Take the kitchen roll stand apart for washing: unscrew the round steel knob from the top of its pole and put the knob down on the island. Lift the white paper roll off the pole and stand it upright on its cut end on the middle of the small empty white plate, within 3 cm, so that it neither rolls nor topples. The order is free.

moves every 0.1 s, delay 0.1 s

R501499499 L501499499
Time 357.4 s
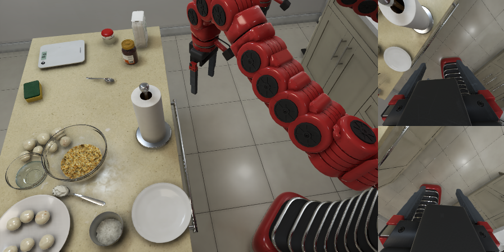C555 R565667461500600500560500580080e612602446 L515656393500600500560500580080e542594352

L496498499500506501500
R501499499 L488497499499514503494
L479496499498525506500
L471495499497534508496e496499512
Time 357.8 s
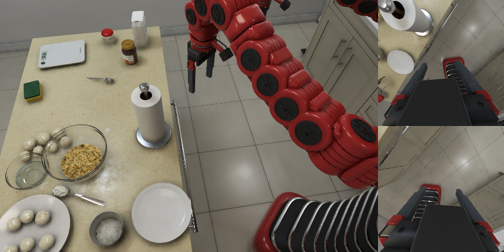C555 R565667461500600500560500580080e612602446 L512655393498600500567501574074e542593353

L466494498496540510500e495506512
L464495499496543510496e494510510
L463495499496543510500e494505507
L463496499496543510496e493505504
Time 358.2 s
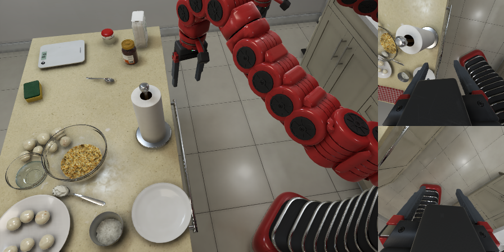C555 R565667461500600500560500580080e612602446 L500654393487599499593512536066e540594356

L463495499496543511500e493502501
L463494500497543511500e491506498
L463494500497543511500e489508498
L464494500497543510500e488508495
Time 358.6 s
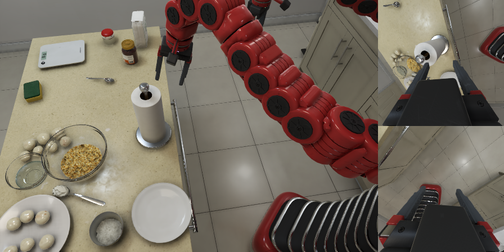C555 R565667461500600500560500580080e612602446 L487652393477597504596523485062e538595356

L465495501496543511500e489508495
L467497501497543511497e487505493
L474501500497535509500e489511495
L482507500499522506500e491512498
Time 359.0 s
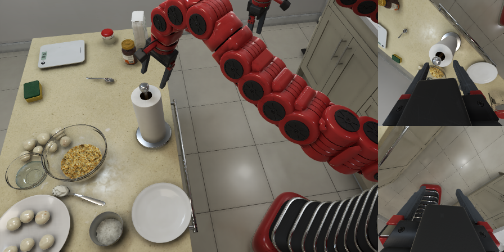C555 R565667461500600500560500580080e612602446 L475651394471595513573531440059e534597354

L491511499499510503500e495512502
hold
L499502500500501501500
L501499500
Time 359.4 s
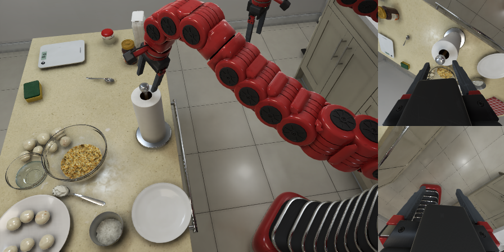C555 R565667461500600500560500580080e612602446 L471654394469594516563533430059e531601354

hold
hold
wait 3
L502498498
L503498498
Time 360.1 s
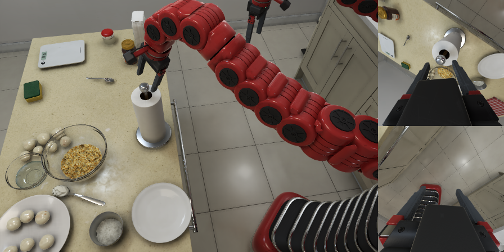C555 R565667461500600500560500580080e612602446 L471654394469594517563533430059e531601353

hold
L502498499
hold
hold
hold
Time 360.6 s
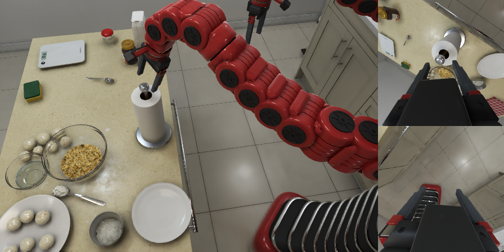C555 R565667461500600500560500580080e612602446 L471654394469594517563533430059e531602353

L498510501500500500496
L494520503e497507507
L492527505e496512513
L492526505500500500496e497515513
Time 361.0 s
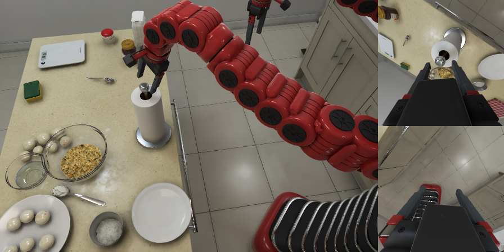C555 R565667461500600500560500580080e612602446 L469659394470594517563533430055e531604355

L495517504
L499510500500500501496
hold
L501499499500500501496
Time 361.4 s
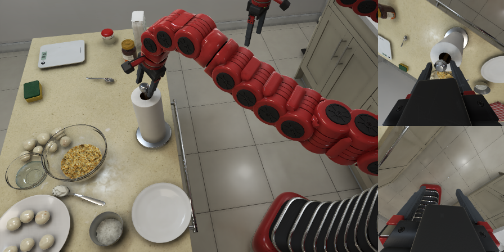C555 R565667461500600500559500580080e612602446 L468664396469594517563533430047e530607357

hold
L501498500500500500496
hold
L502499499500500500496
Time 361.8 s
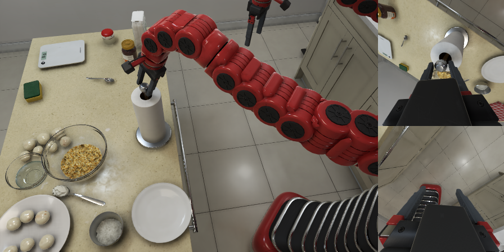C555 R565667461500600500560500580080e612602446 L467664396469594517563533430039e530607357

hold
L502499499500500500496
hold
L501499499501497500500
L501499499507479496500
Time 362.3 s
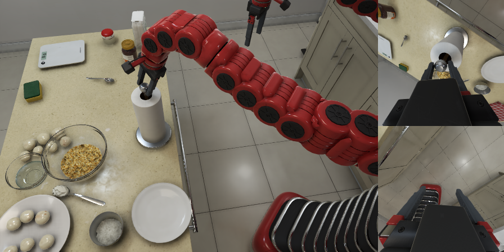C555 R565667461500600500560500580080e612602446 L468664396469594517563533430037e530607357

L501499499514458493500
L501498499520442490500
L501498499521436489500
L501499499522434489500
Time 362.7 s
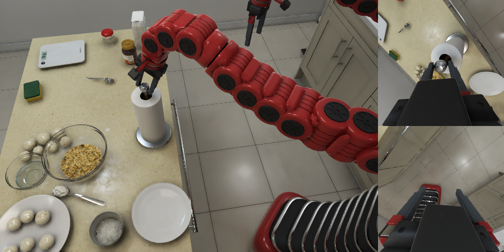C555 R565667461500600500560500580080e612602446 L468664396469594517586535464037e531610359

L501499499521434489500
L501499499521434489500
L502499499521434488506
L502499499521434488506
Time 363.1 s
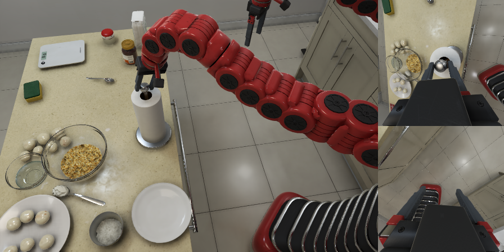C555 R565667461500600500560500580080e612602446 L467664396469594517587521544035e532610362

L502499499522435488506e504484507
L501497500522435489506e503485505
L501497500522435489506e499493501
L501498499522434489500e499493501
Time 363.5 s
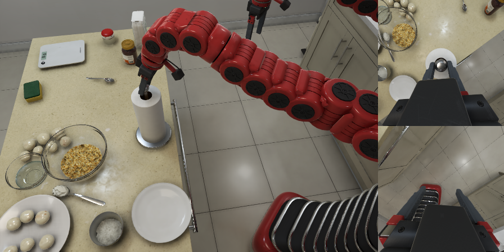C555 R565667461500600500560500580080e612602446 L467664395469594517531493595032e534607364

L501498499523434489506e498497499
R501499499 L501499499524434489506e498498498
L501498500524435489506e497497497
L501499500523435489506e499499499
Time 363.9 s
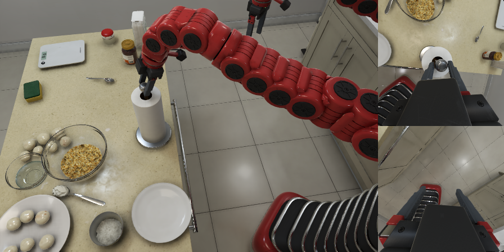C555 R565667461500600500560500580080e612602446 L468664396469594515453471584036e534606365

L501499500523435489500e499499499
L501499499522434489500e500501500
L501499499522434489500e498500499
L501499499522434489500e500496501
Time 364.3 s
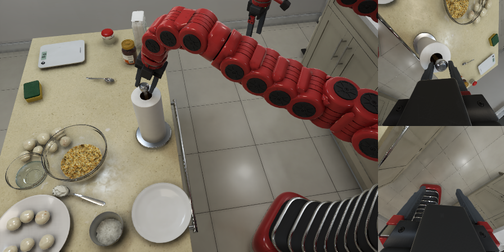C555 R565667461500600500560500580080e612602446 L468663396469594517406468507037e534607364

L501499499521438489510e498497499
L501500498515456492500
L501499499506480497500
L501499498495513503500
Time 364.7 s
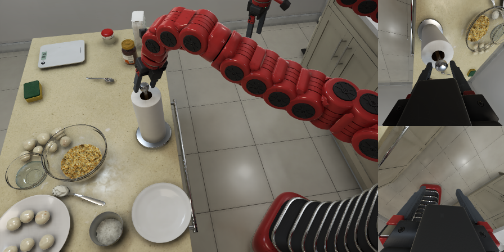C555 R565667461500600500560500580080e612602446 L467663396469594517420484442047e534607364

L502498499487540507500
L502499499482557510500
L500498500480563511500
L500499499479564511500
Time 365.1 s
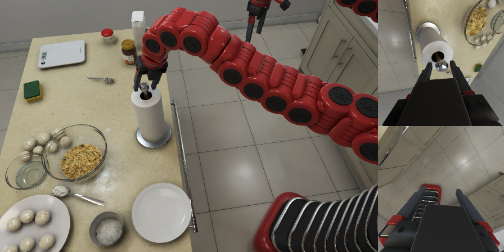C555 R565667461500600500560500580080e612602446 L468663396469594517405471485047e533610362

L501500498479563511500
L502499499479564511500
Re497499500 L502499499479564511500e494487489
L501499499479564511500
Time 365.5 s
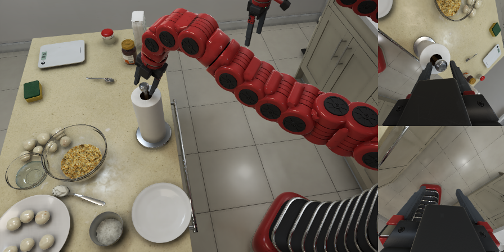C555 R565667461500600500560500580080e612602446 L467663396469594516422465552047e532610360

L501499498479564511500e496484493
L501497498480564511500e498490496
L502498499479564511500e499494501
L502499499479564511500e499494502
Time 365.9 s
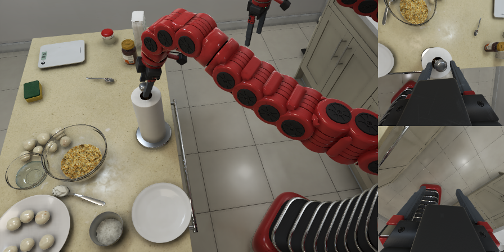C555 R565667461500600500560500580080e612603446 L467663396469594517497481598047e530607357

L502498500479564511500e499491502
L502500499479564511500e500496502
Re498499501 L501499499479564512500e499494501
L502499499479564512500e500496502
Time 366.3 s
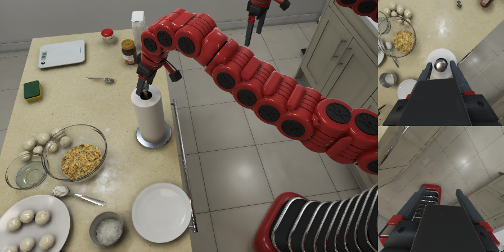C555 R565667461500600500560500580080e612602446 L467663396469594517560505580047e530607357

Re498496501 L501498499479564512500e499494502
L502500498479564511500e499495502
L501498499479564512500e499494503
L502499499479563512500e500495501
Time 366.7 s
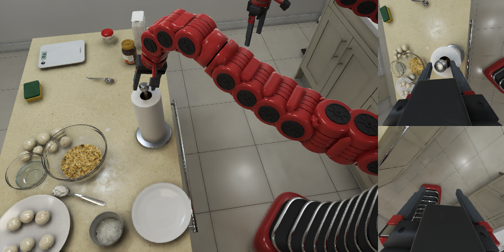C555 R565666461500600500560500580080e612602446 L467663396469594517595529513047e530607357

Re497497501 L502498499479564512500e500495501
L502498499479564512500e499493502
L501498499479564511500e499492501
L502500499479564512500e499495503
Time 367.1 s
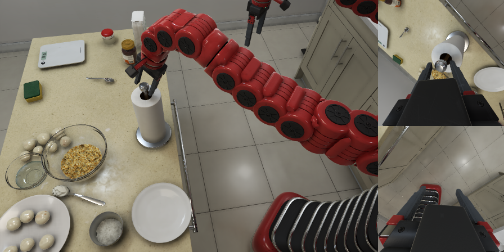C555 R565667461500600500560500580080e612601446 L467663396469594517563533430047e530607357

L502500499480560511500e500494500
L501499499486543508500
hold
hold
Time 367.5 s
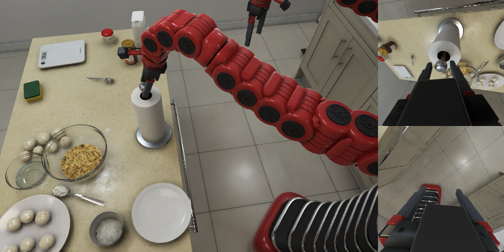C555 R565667461500600500560500580080e612602446 L467664396469594517509520402047e530606357

hold
L502498499
L502498499500500501496
hold
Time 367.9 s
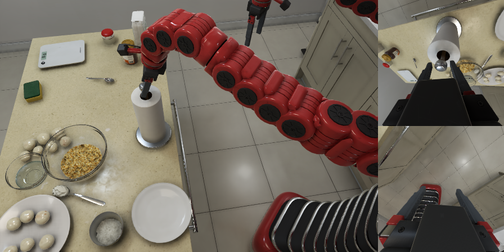C555 R565667461500600500560500580080e612602446 L467663396469594517502518402047e530605357

hold
hold
L502500499500500500496
hold
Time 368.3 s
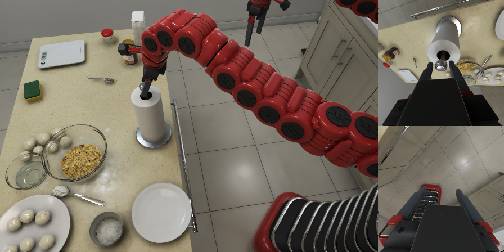C555 R565667461500600500560500580080e612602446 L467663396469593517502518402039e530606356

L502499499500500500496
hold
L501498499500500500496
hold
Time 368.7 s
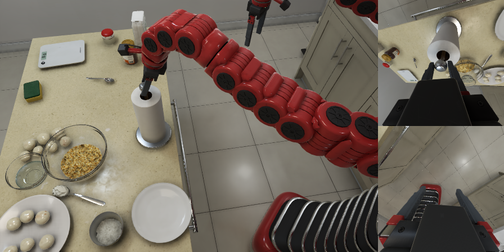C555 R565667461500600500560500580080e612602446 L467663396469594517502518402035e530607356

L501499499501497499500
L502498500507479496506
L502498499514459493500
L503498500519443491500
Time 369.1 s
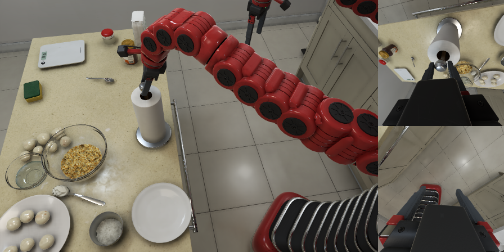C555 R565667461500600500560500580080e612602446 L467663396469594516523523405035e530606358

L503498500522438490506
L502499500522436489500
L502499500522436489506
L501499499522436489500
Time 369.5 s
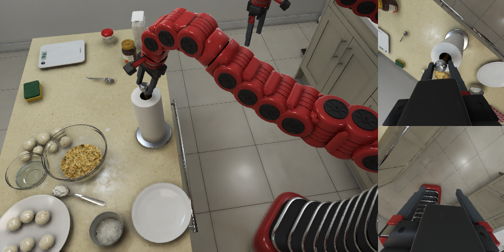C555 R565667461500600500560500580080e612602446 L468663396470594516577534446037e531609360

L501499499521436490500
L501499499521436489500
L502500498521436489500
L502500499521436489500e504489507
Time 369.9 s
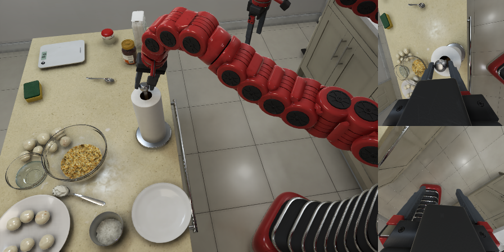C555 R565667461500600500560500580080e612602446 L468663396469594517594527523036e533609362

L502500499521436489506e503489506
L502500500521436488500e500489503
L502499500521436488506e499492501
L502499499521436488506e498492500
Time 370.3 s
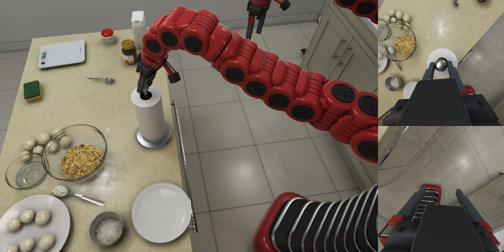C555 R565667461500600500559500580080e612602446 L468663395469594517551502586032e534608364

L502499499521436488506e499494500
L501498499522436489500e499492500
L501498499523436489506e498497498
L501499499523436489506e497498497
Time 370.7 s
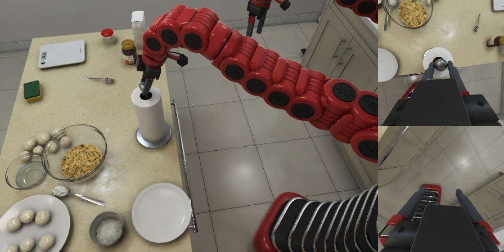C555 R565667461500600500560500580080e612602446 L468663396469594515477477595035e534606365

L501499499523436489500e498497498
L501499499523436489506e497500497
L501499499522436490500e499499500
L501499498522436490506e499500500
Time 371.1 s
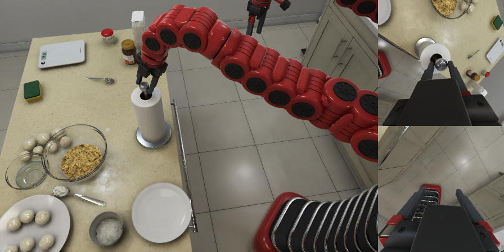C555 R565667461500600500560500580080e612602446 L468663396470594516417466543037e534605364

L501499498521436490500e500500501
L501500498521436489500e499497500
L501500498520439489510e499495500
L502501498514457492500
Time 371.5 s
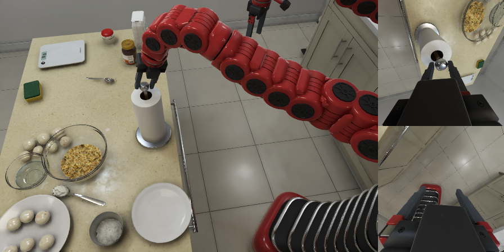C555 R565667461500600500560500580080e612602446 L468662396469594517409476466043e534606364

L502499499506481497500
L502499499495514503500
L501499499487540508500
L501499499482556510500
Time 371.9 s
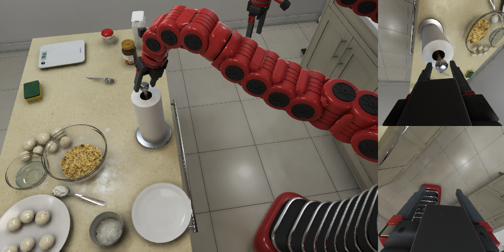C555 R565667461500600500560500580080e612602446 L468663395469594516412478458046e534608364

L500498499480562511500
L501499499479564511500
L501500499479564511500
L501499499479564511500
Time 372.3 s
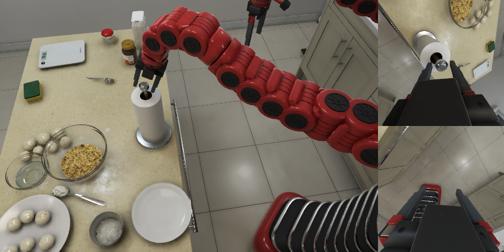C555 R565667461500600500560500580080e612602446 L468663396469594516410465525046e533610362

L501499499479564511500
Re498499500 L502499499479564511500e494482489
L502499498479564511500e496485492
L501498498479564511500e497487495
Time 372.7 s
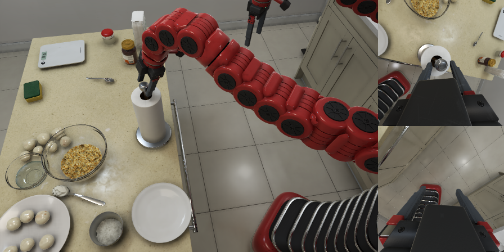C555 R565667461500600500560500580080e612602446 L468663396469594516459472587046e531609359

L501497499480564511500e498491500
L501497500479564511500e499491501
R502500499 L502500500479564511500e500495501
L502499500479564512500e500497501
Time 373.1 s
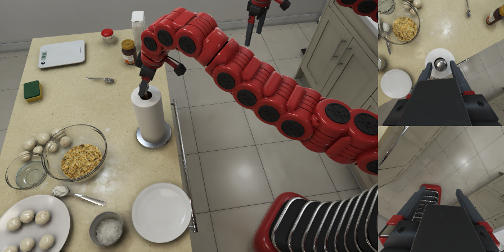C555 R565667461500600500560500580080e612602446 L468663396469594517535495594046e530607357

L501498499479564512500e499493502
L501498499479564511500e499492502
L502499499479564511500e499493503
L502500499479564512500
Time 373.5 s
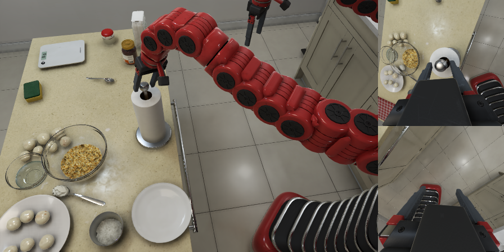C555 R565667461500600500560500580080e612602446 L468663395470594517592524533046e530607357

L502499499479564512500e500498501
L501498498479563512500e500495501
L502499499479563511500e500496502
L501498500479564512500e499493503
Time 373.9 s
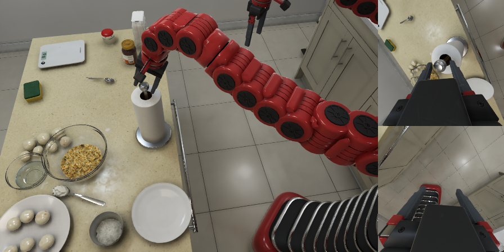C555 R565667461500600500560500580080e612603446 L468663395469594517587535464046e530608357

L501499499479564512500e499493501
L502500499479564512500e499494502
L502500498480560511500e499493502
L501498499486543508500
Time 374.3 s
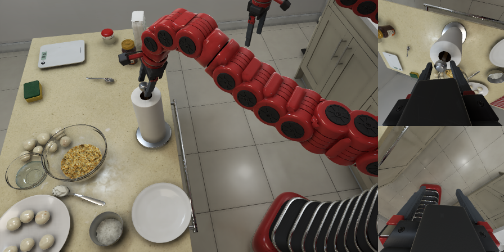C555 R565667461500600500560500580080e612602446 L468663396469594517531527409046e530607357

hold
hold
L502499499499502500500
L502499499
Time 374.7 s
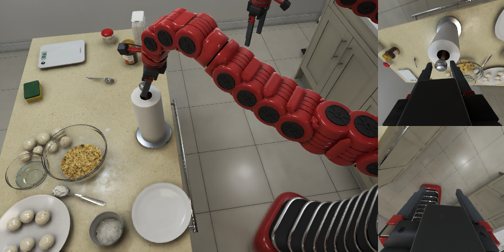C555 R565667461500600500560500580080e612602446 L468663396469594517502519402046e530607357

hold
hold
L501498499500499501496
hold
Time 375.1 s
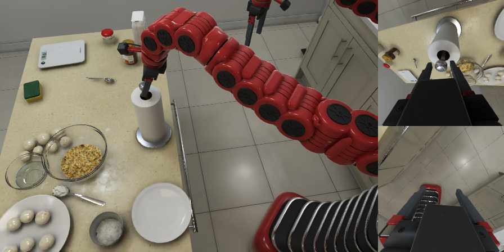C555 R565667461500600500560500580080e612602446 L468663396469594517502518402046e530606357

hold
hold
L502499499500501500496
hold
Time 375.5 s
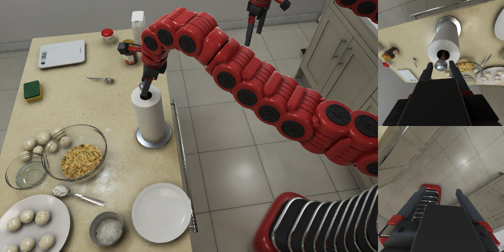C555 R565667461500600500560500580080e612602446 L467662396469594516502518402038e530606357

L502499499500500500496
hold
L502499499500500500496
hold
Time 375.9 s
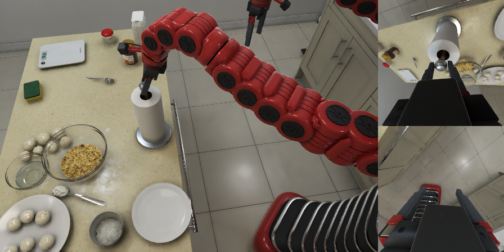C555 R565667461500600500560500580080e612602446 L467662395469594516502518402034e530606357

L502499499502497499500
L502499499508478496506
L502499499515457492500
L501499499520441490500
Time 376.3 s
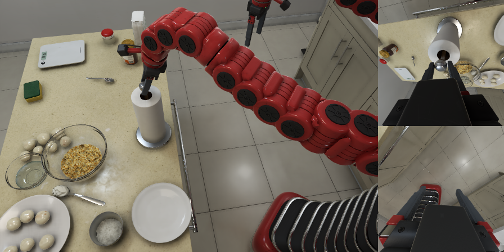C555 R565667461500600500560500580080e612602446 L468663395469594516524524406035e531608358

L501499500522436489506
L500498499522434489506
L500498499522434489500
L500498498522433489506
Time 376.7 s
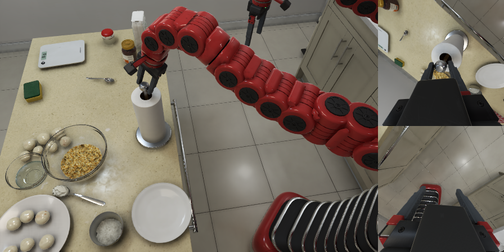C555 R565667461500600500560500580080e612602446 L468662396470594517584535458037e532609361

L500498498522433489500
L501499498522433489500
L501499498521434488500e504487506
L502499498521434488500e500489503
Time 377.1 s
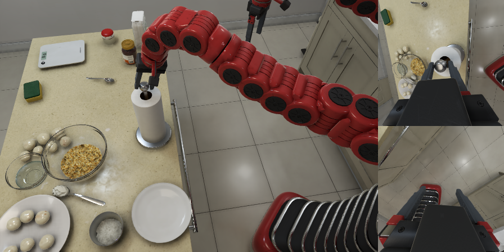C555 R565667461500600500560500580080e612602446 L468662396469594517589522539036e534608363

L501499498522434488506
L501499499522434488506e500493501
L501498499522434489506e499494501
L502499499522434488506e498493500
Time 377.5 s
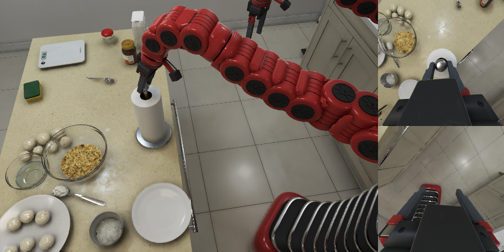C555 R565667461500600500560500580080e612602446 L467662395469594517544498590032e534607364

L501499499522433488500e498493500
L501498499523433488500e497491499
L501498499522437489506e499496499
L501497500516456493506
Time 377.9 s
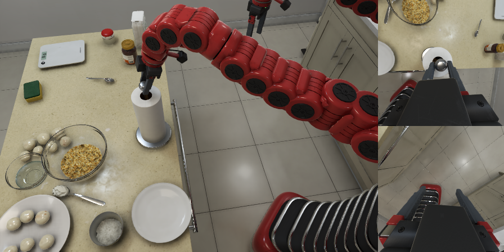C555 R565667461500600500560500580080e612602446 L468662395469594516466474590033e534606364

L501494500509477496500e498492498
L501489500504492499506e497490497
L501486499501498500506e498488497
L501488499e499489498
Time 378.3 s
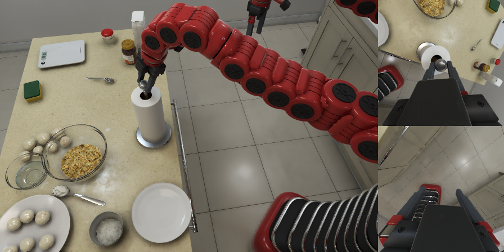C555 R565667461500600500560500580080e612602446 L468660395469594517440467573031e534605364

hold
L501497499
hold
hold
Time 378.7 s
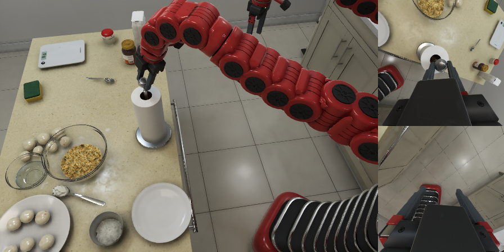C555 R565667461500600500560500580080e612602446 L468658395469594516440468573031e533603363

hold
hold
L502489496500501501500
L502481490499504501500
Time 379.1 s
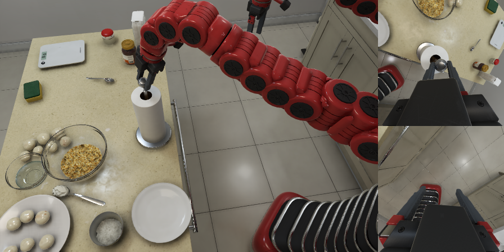C555 R565667461500600500560500580080e612602446 L468658395469594516440468573031e533602363

L502482476496512501500e499492490
L503491462492520501500e495500484
L503500451490526501500e495511479
L503508448488528501500
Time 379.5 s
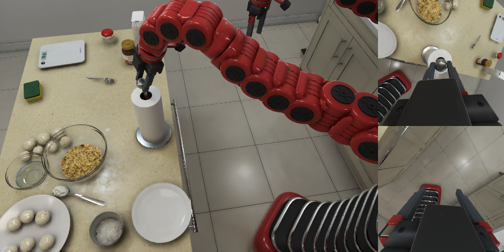C555 R565667461500600500560500580080e612602446 L468653387469594516453471583031e533603360

L502515451489528501500e498513481
Re496499500 L503525457489526501500e502515485
L503541466491522501500e507519493
L503552474492518502500e511523498
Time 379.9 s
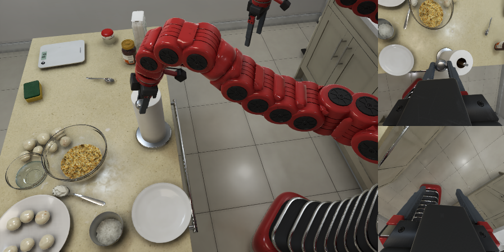C555 R565667461500600500560500580080e612602446 L468661370473595513486482597031e533611352

L503560479493516502500e511526500
L503563482493516502500e507533499
L502563483493516502500
L502565483493516502500
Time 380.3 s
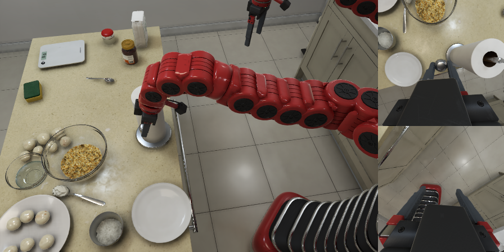C555 R565667461500600500560500580080e612602446 L469683364474596511505491599031e536621350

L502565483493516502500
L502564484494516502500
L502562487495513502500
L502559490497509502500
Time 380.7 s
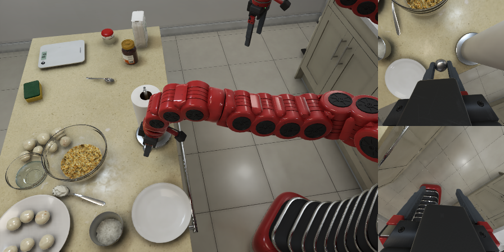C555 R565667461500600500560500580080e612602446 L469702359475596508522498598031e536633348

L502556493498505501500
L503552496
L501540499
L502530499
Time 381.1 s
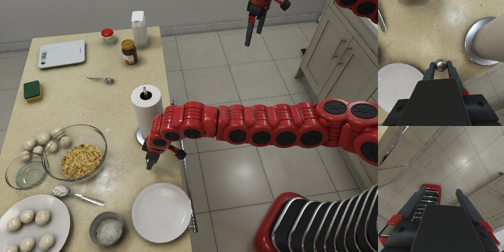C555 R565667461500600500560500580080e612602446 L469722357475597507528500596031e535644346

L502520499501500501500
L502514500
L501508499
hold
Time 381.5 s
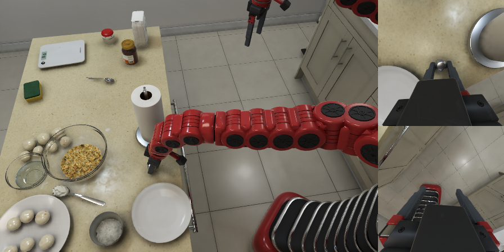C555 R565667461500600500560500580080e612602446 L469729357474596508528500596031e535648345

hold
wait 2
L502500500500500500515
hold
hold
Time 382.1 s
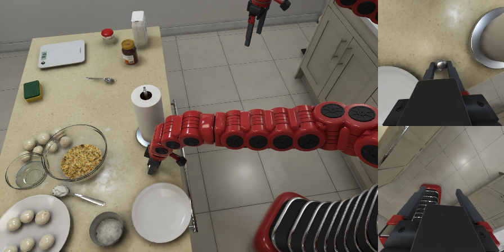C555 R565667461500600500560500580080e612602446 L469730357474596508528500596043e535649345

hold
L502496499
L502486499
L502473499
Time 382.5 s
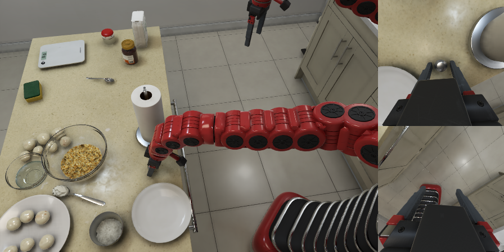C555 R565667461500600500560500580080e612602446 L469730357474596508528500596046e535649345

L501457500
L501446501
L502440502500501501500
L500436502501502502497
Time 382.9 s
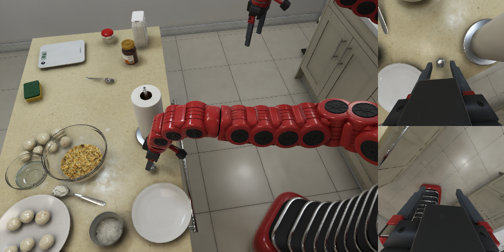C555 R565667461500600500560500580080e612602446 L469715357473596508528500596046e537644346

L500434504501504503500
L500433505502504503500
L500432506502504504497
L499431506502504504497
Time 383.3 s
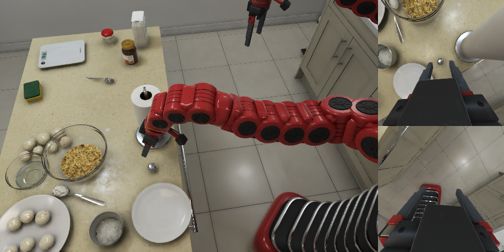C555 R565667461500600500560500580080e612602446 L469690359469594511533500594041e539632345

L500432506502505504500
L499433508502505504500e496462506
L499440518502505505500e502460517
L499450532503506506500e504466524
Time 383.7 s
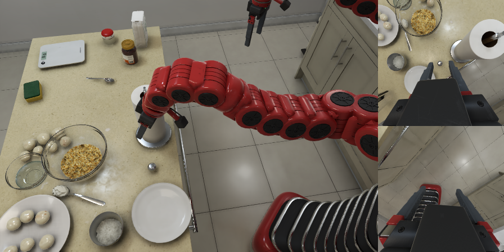C555 R565667461500600500560500580080e612602446 L468668362464592515538500592040e539620346

L499468545503507506500
L498484551503507506500
L498495545502505505500
L498499536502504505500
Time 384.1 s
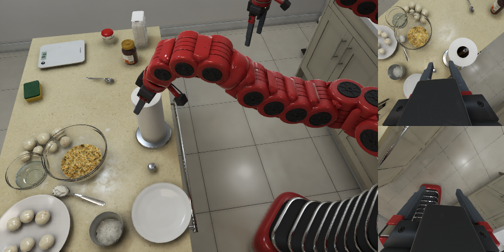C555 R565667461500600500560500580080e612602446 L467660377460590520545500589040e540615353

L499499520
L501499509
hold
hold
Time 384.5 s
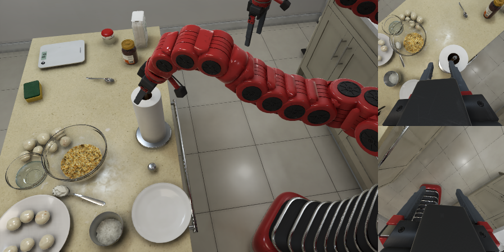C555 R565667461500600500560500580080e612602446 L467660384458588522547500588040e541616358

hold
L497508502
L494517504
L493522506
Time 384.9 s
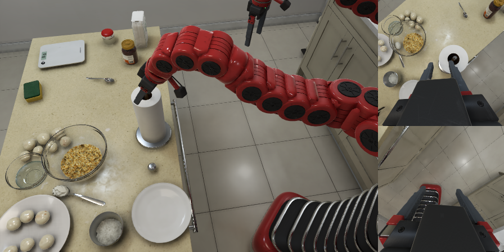C555 R565667461500600500560500580080e612602446 L466662384458588522547500588040e541616358

L494520505
L497518504
L498514503
L499511502
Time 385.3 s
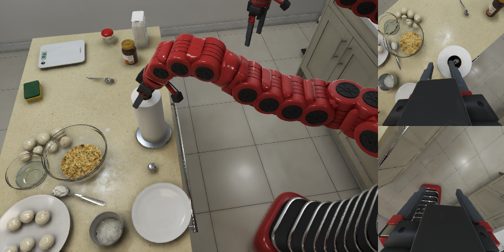C555 R565667461500600500560500580080e612603446 L464670387458588522547500588040e540620359

L499509500
L498510500
L497510499
L496511499
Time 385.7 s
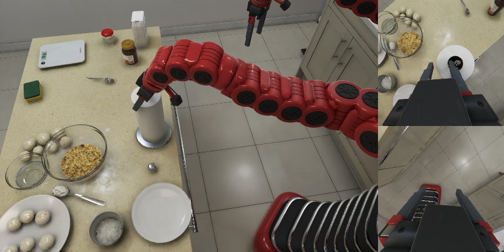C555 R565667461500600500560500580080e612602446 L463673387458588523547500588040e540622359

L496510498
L497507498
L499506498500500500460
hold
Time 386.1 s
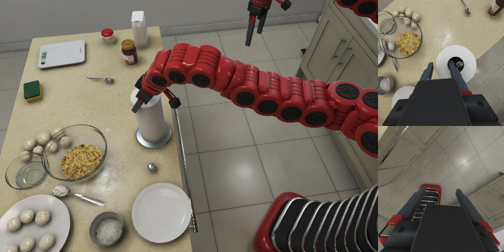C555 R565666461500600500560500580080e612602446 L462675387458588523547500588040e539622359

hold
hold
hold
L502499500
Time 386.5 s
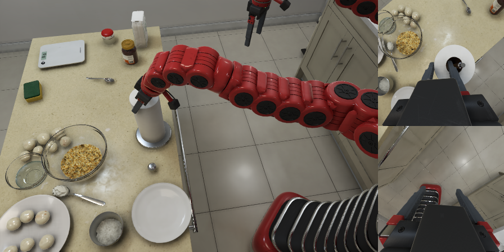C555 R565667461500600500560500580080e612602446 L462676387458588523547500588034e539623359

L502499501
L503499502
L505499502
hold
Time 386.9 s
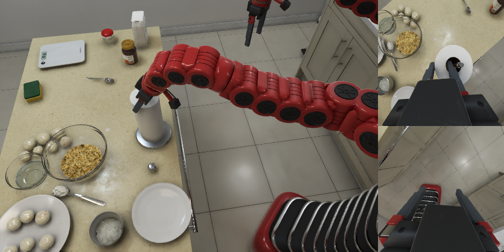C555 R565667461500600500560500580080e612602446 L462676388458588522547500588031e539623360

hold
L502500500
hold
L501500500
R501498499
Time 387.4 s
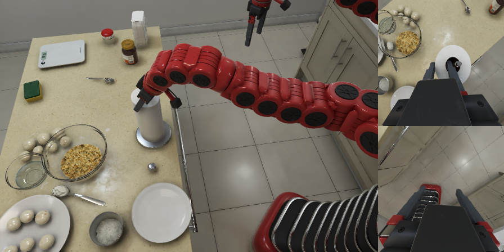C555 R565667461500600500560500580080e612602446 L463676388458588523547500588030e540624360

R501494499e498494500 L501495500e498491503
R501486499e498486500 L501487499e498484502
R501477500e497478501 L501477499e498477502
R501469500e497473501 L502468499e498471502
R502470499e497473501 L502469499e498471502
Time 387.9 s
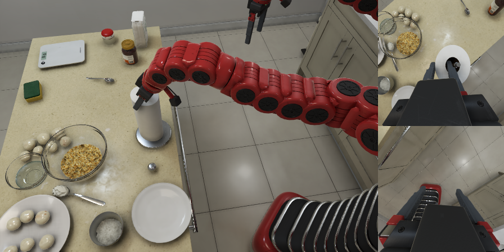C555 R565663461500600500560500580080e612599446 L462673388458588523547500588029e540620360

R502473499e497474500 L502471499e497472501
R502473499e497473500 L501472499e497471501
R501473499e497472500 L501473499e498471501
R501478499e498475500 L501478499e498475501
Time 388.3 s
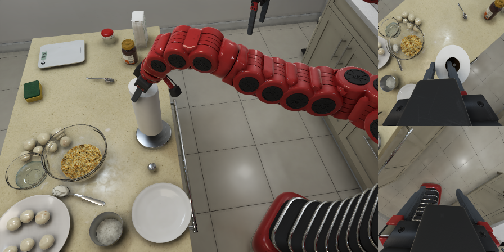C555 R565653461500600500560500580080e612590446 L463663388458588523547500588029e540610360

R501487499 L502486499
hold
hold
hold
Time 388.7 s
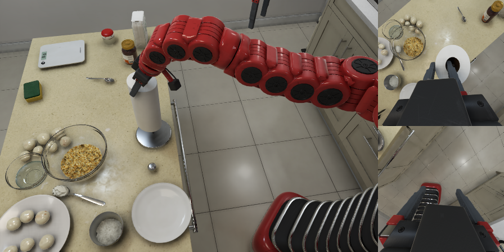C555 R565648461500600500560500580080e612583446 L463658388458588523547500588029e540604360

L501498499
hold
hold
Le495505499
L501498499e492512494
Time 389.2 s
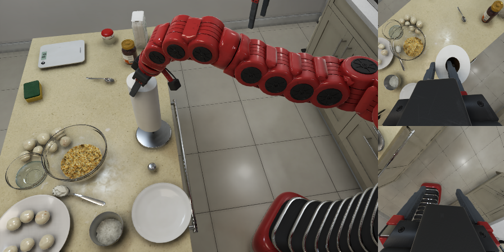C555 R565648461500600500560500580080e612583446 L463658388458588523547500588029e540604360

Le489517491
Le489516491
Le489514492
Le490511493
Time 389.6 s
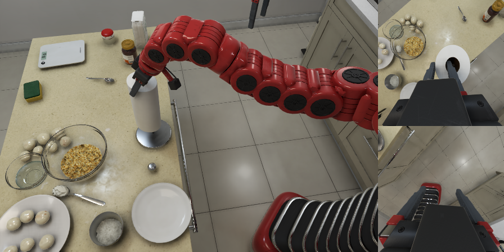C555 R565648461500600500560500580080e612583446 L463657388458588522547501588029e537611356

hold
L502499499e493507496
Le493506497
hold
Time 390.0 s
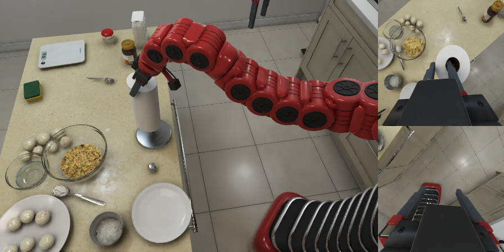C555 R565648461500600500560500580080e612583446 L463658388458588522547500588029e535613355

Le494502498
hold
hold
hold
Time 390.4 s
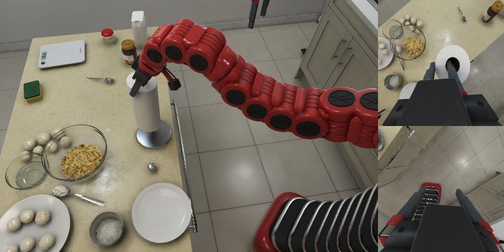C555 R565648461500600500560500580080e612583446 L463658388458588523547500588029e534615353

Le495497496
hold
hold
L501497499e498492493
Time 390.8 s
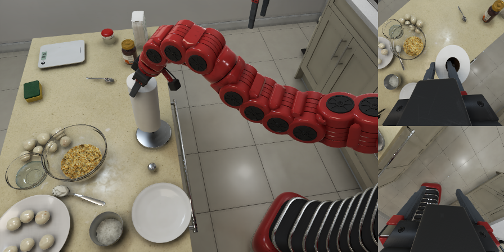C555 R565648461500600500559500580080e612583446 L463658388458588522547500588029e534615353

Le497490492
L502497500e497487490
Le496486490
L503488500e498481489
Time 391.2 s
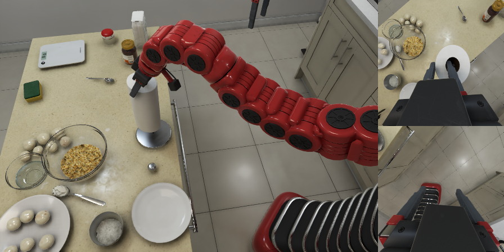C555 R565648461500600500560500580080e612583446 L463658388458588522547500588029e534613351

L507477499e499478492
L508460499
L507446499
L504435500
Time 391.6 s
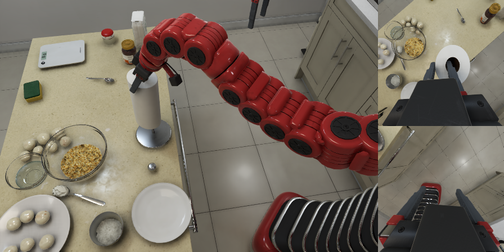C555 R564648461500600500560500580080e612583446 L464652388458588523547500588029e534607348

L502429500
L502428500
L502428499
L503429497
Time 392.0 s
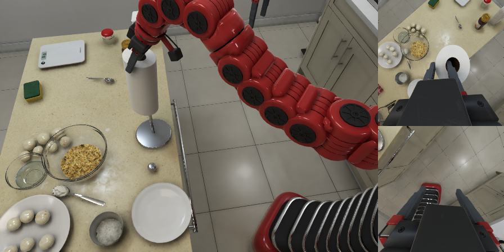C555 R565648461500600500560500580080e612583446 L465627388458588522547500588029e531583347

L504430492e503440500
L506445477501501501500e500462490
L508467457500502501500e497489469
L509491441500503500500
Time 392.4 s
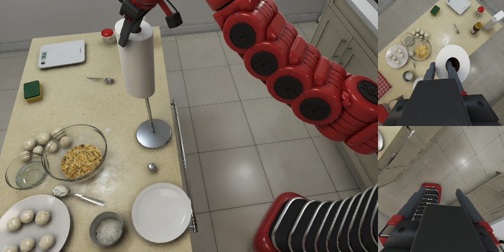C555 R565648461500600500560500580080e612583446 L466607385458588523548500588029e531569345

L510509434500504499500
R501498498 L509523436500505498500
Re497498501 L508533440499505497500e503522439
L509540445499506497500e505529448
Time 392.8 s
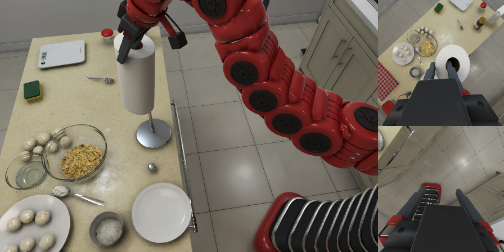C555 R565648461500600500560500580080e612583446 L468607365458588524551500586028e530576328

Re498499500 L510544448499506497500e505534456
L509546449499506497500e508539463
L508546450499506497500
R502499500 L508546449499506497500
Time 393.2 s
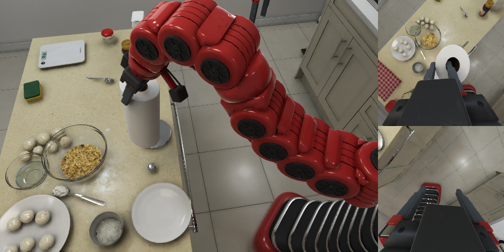C555 R565648461500600500560500580080e612583446 L470622347463589526557500582028e533588312

R502499500 L509546449499506496500
L509545449498505497500
L509546450498505497500
L508546453498505497500e508526473
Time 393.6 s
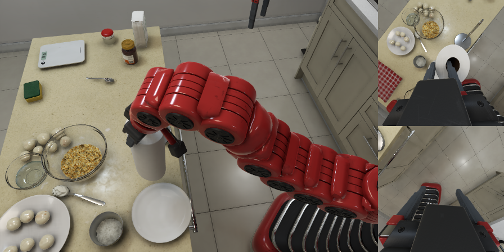C555 R565648460500600500560500580080e612583446 L473640327468591527563499578028e537603300

L508548457498505497500e507524473
L507550465499504498500e506528481
L505550477e505537499
R502499500 L504546488e501540513
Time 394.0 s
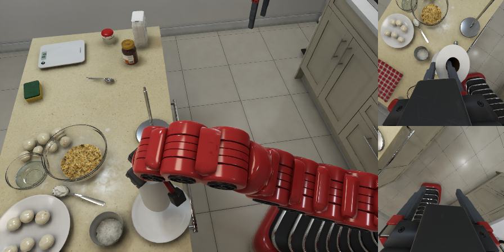C555 R565648461500600500560500580080e612583446 L474656314472592527567499574028e539610293

L504539496e500534516
L503526499e499522512
L503513500
hold
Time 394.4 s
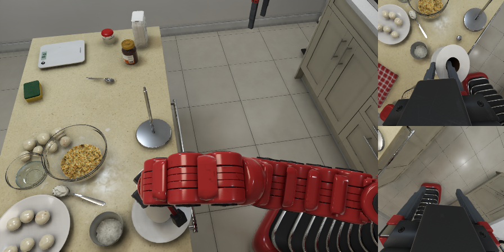C555 R564648461500600500560500580080e612583446 L475671311473592527567498574028e541622297

hold
hold
hold
hold
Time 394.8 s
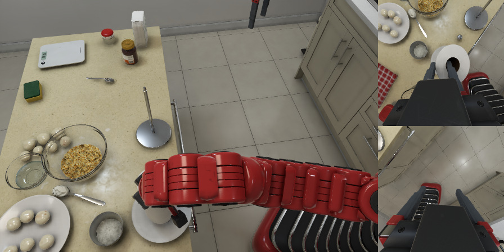C555 R565648461500600500560500580080e612583446 L475672311473592527567498574028e541623298

hold
L502498501
hold
hold
L501498501
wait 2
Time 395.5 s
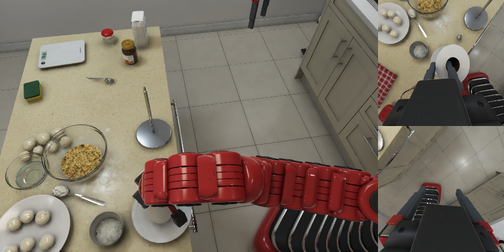C555 R565648461500600500560500580080e612583446 L475672311473592527567498574028e541623298

L503505500499500498500
L503512499497500497500
L503515499
L503513499
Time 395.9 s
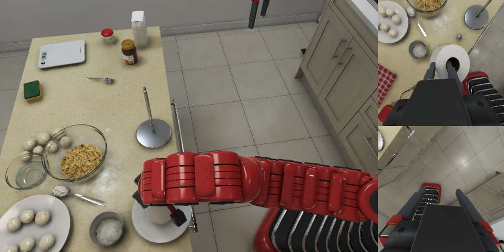C555 R565648461500600500560500580080e612583446 L475674311474593526567498574028e540623298

L503508500
hold
hold
L502498500
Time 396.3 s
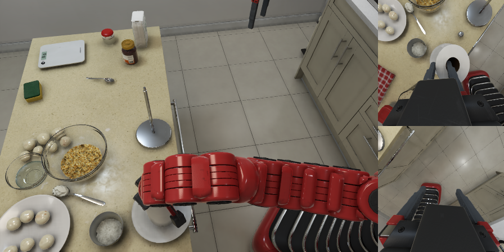C555 R565648461500600500560500580080e612583446 L475677311475594524567499574028e540625299

hold
hold
hold
hold
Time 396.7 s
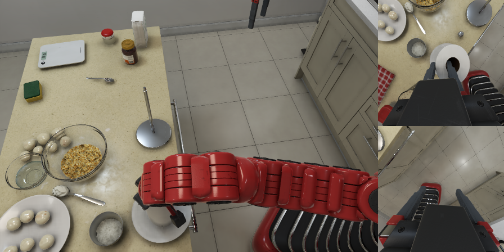C555 R565648461500600500560500580080e612583446 L475677311475594524567499574028e540624299

L502498500500500501519
hold
hold
hold
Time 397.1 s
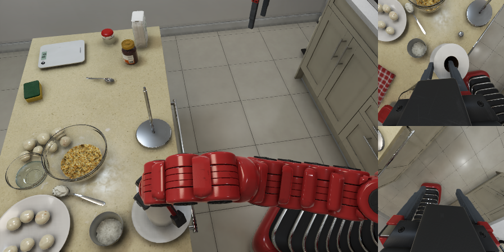C555 R565648461500600500560500580080e612583446 L475677311475594524567499574045e540625299

L502497499
L504489498500500499500
L505480497
L504470497
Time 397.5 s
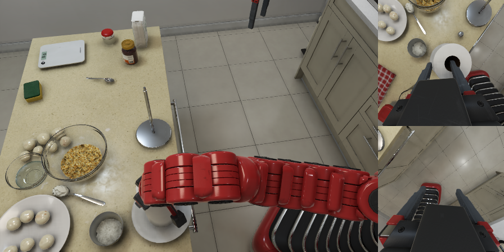C555 R565648461500600500560500580080e612583446 L475675311475594524567499574047e540624299

L501463498
L494454499e489464480
L490449501e488452472
L489449501e487445469
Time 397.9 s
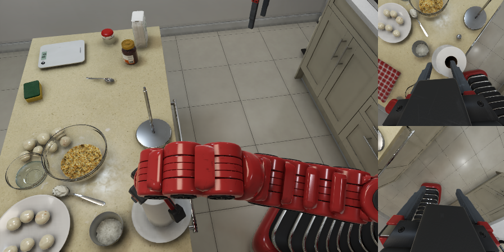C555 R565648461500600500560500580080e612583446 L474663310475594524567499574047e538617296

L491452502e488446475
L493461502e492452482
L496471502e494464487
L499483502e497479495
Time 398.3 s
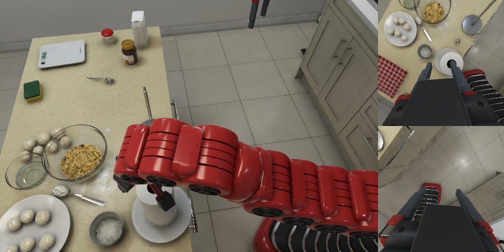C555 R565648460500600500560500580080e612583446 L470647311476594524567499574047e534596286

hold
hold
hold
hold
hold
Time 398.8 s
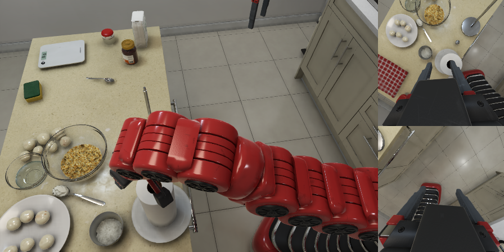C555 R565648461500600500560500580080e612583446 L470645311476594524567498574047e534594286

L502499499
hold
L502499499
hold
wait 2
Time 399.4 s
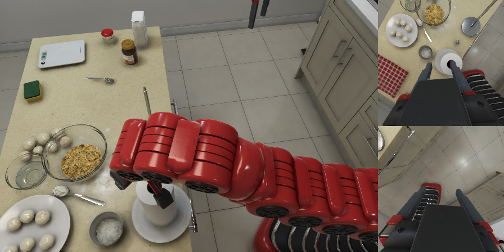C555 R565648461500600500560500580080e612583446 L470645311476594524567498574047e534594285

hold
hold
hold
hold
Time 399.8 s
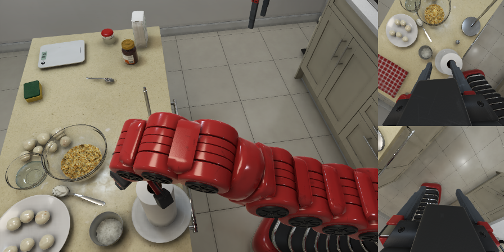C555 R565648461500600500560500580080e612583446 L470645311476594524567498574047e534594285

hold
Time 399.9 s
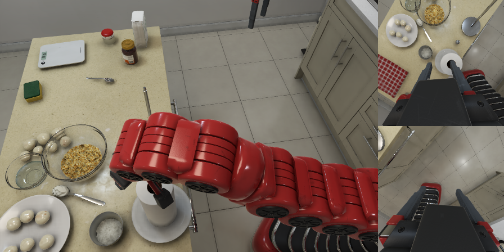C555 R565648461500600500560500580080e612583446 L470645311476594524567498574047e534594285

hold
hold
hold
hold
L502499500
done
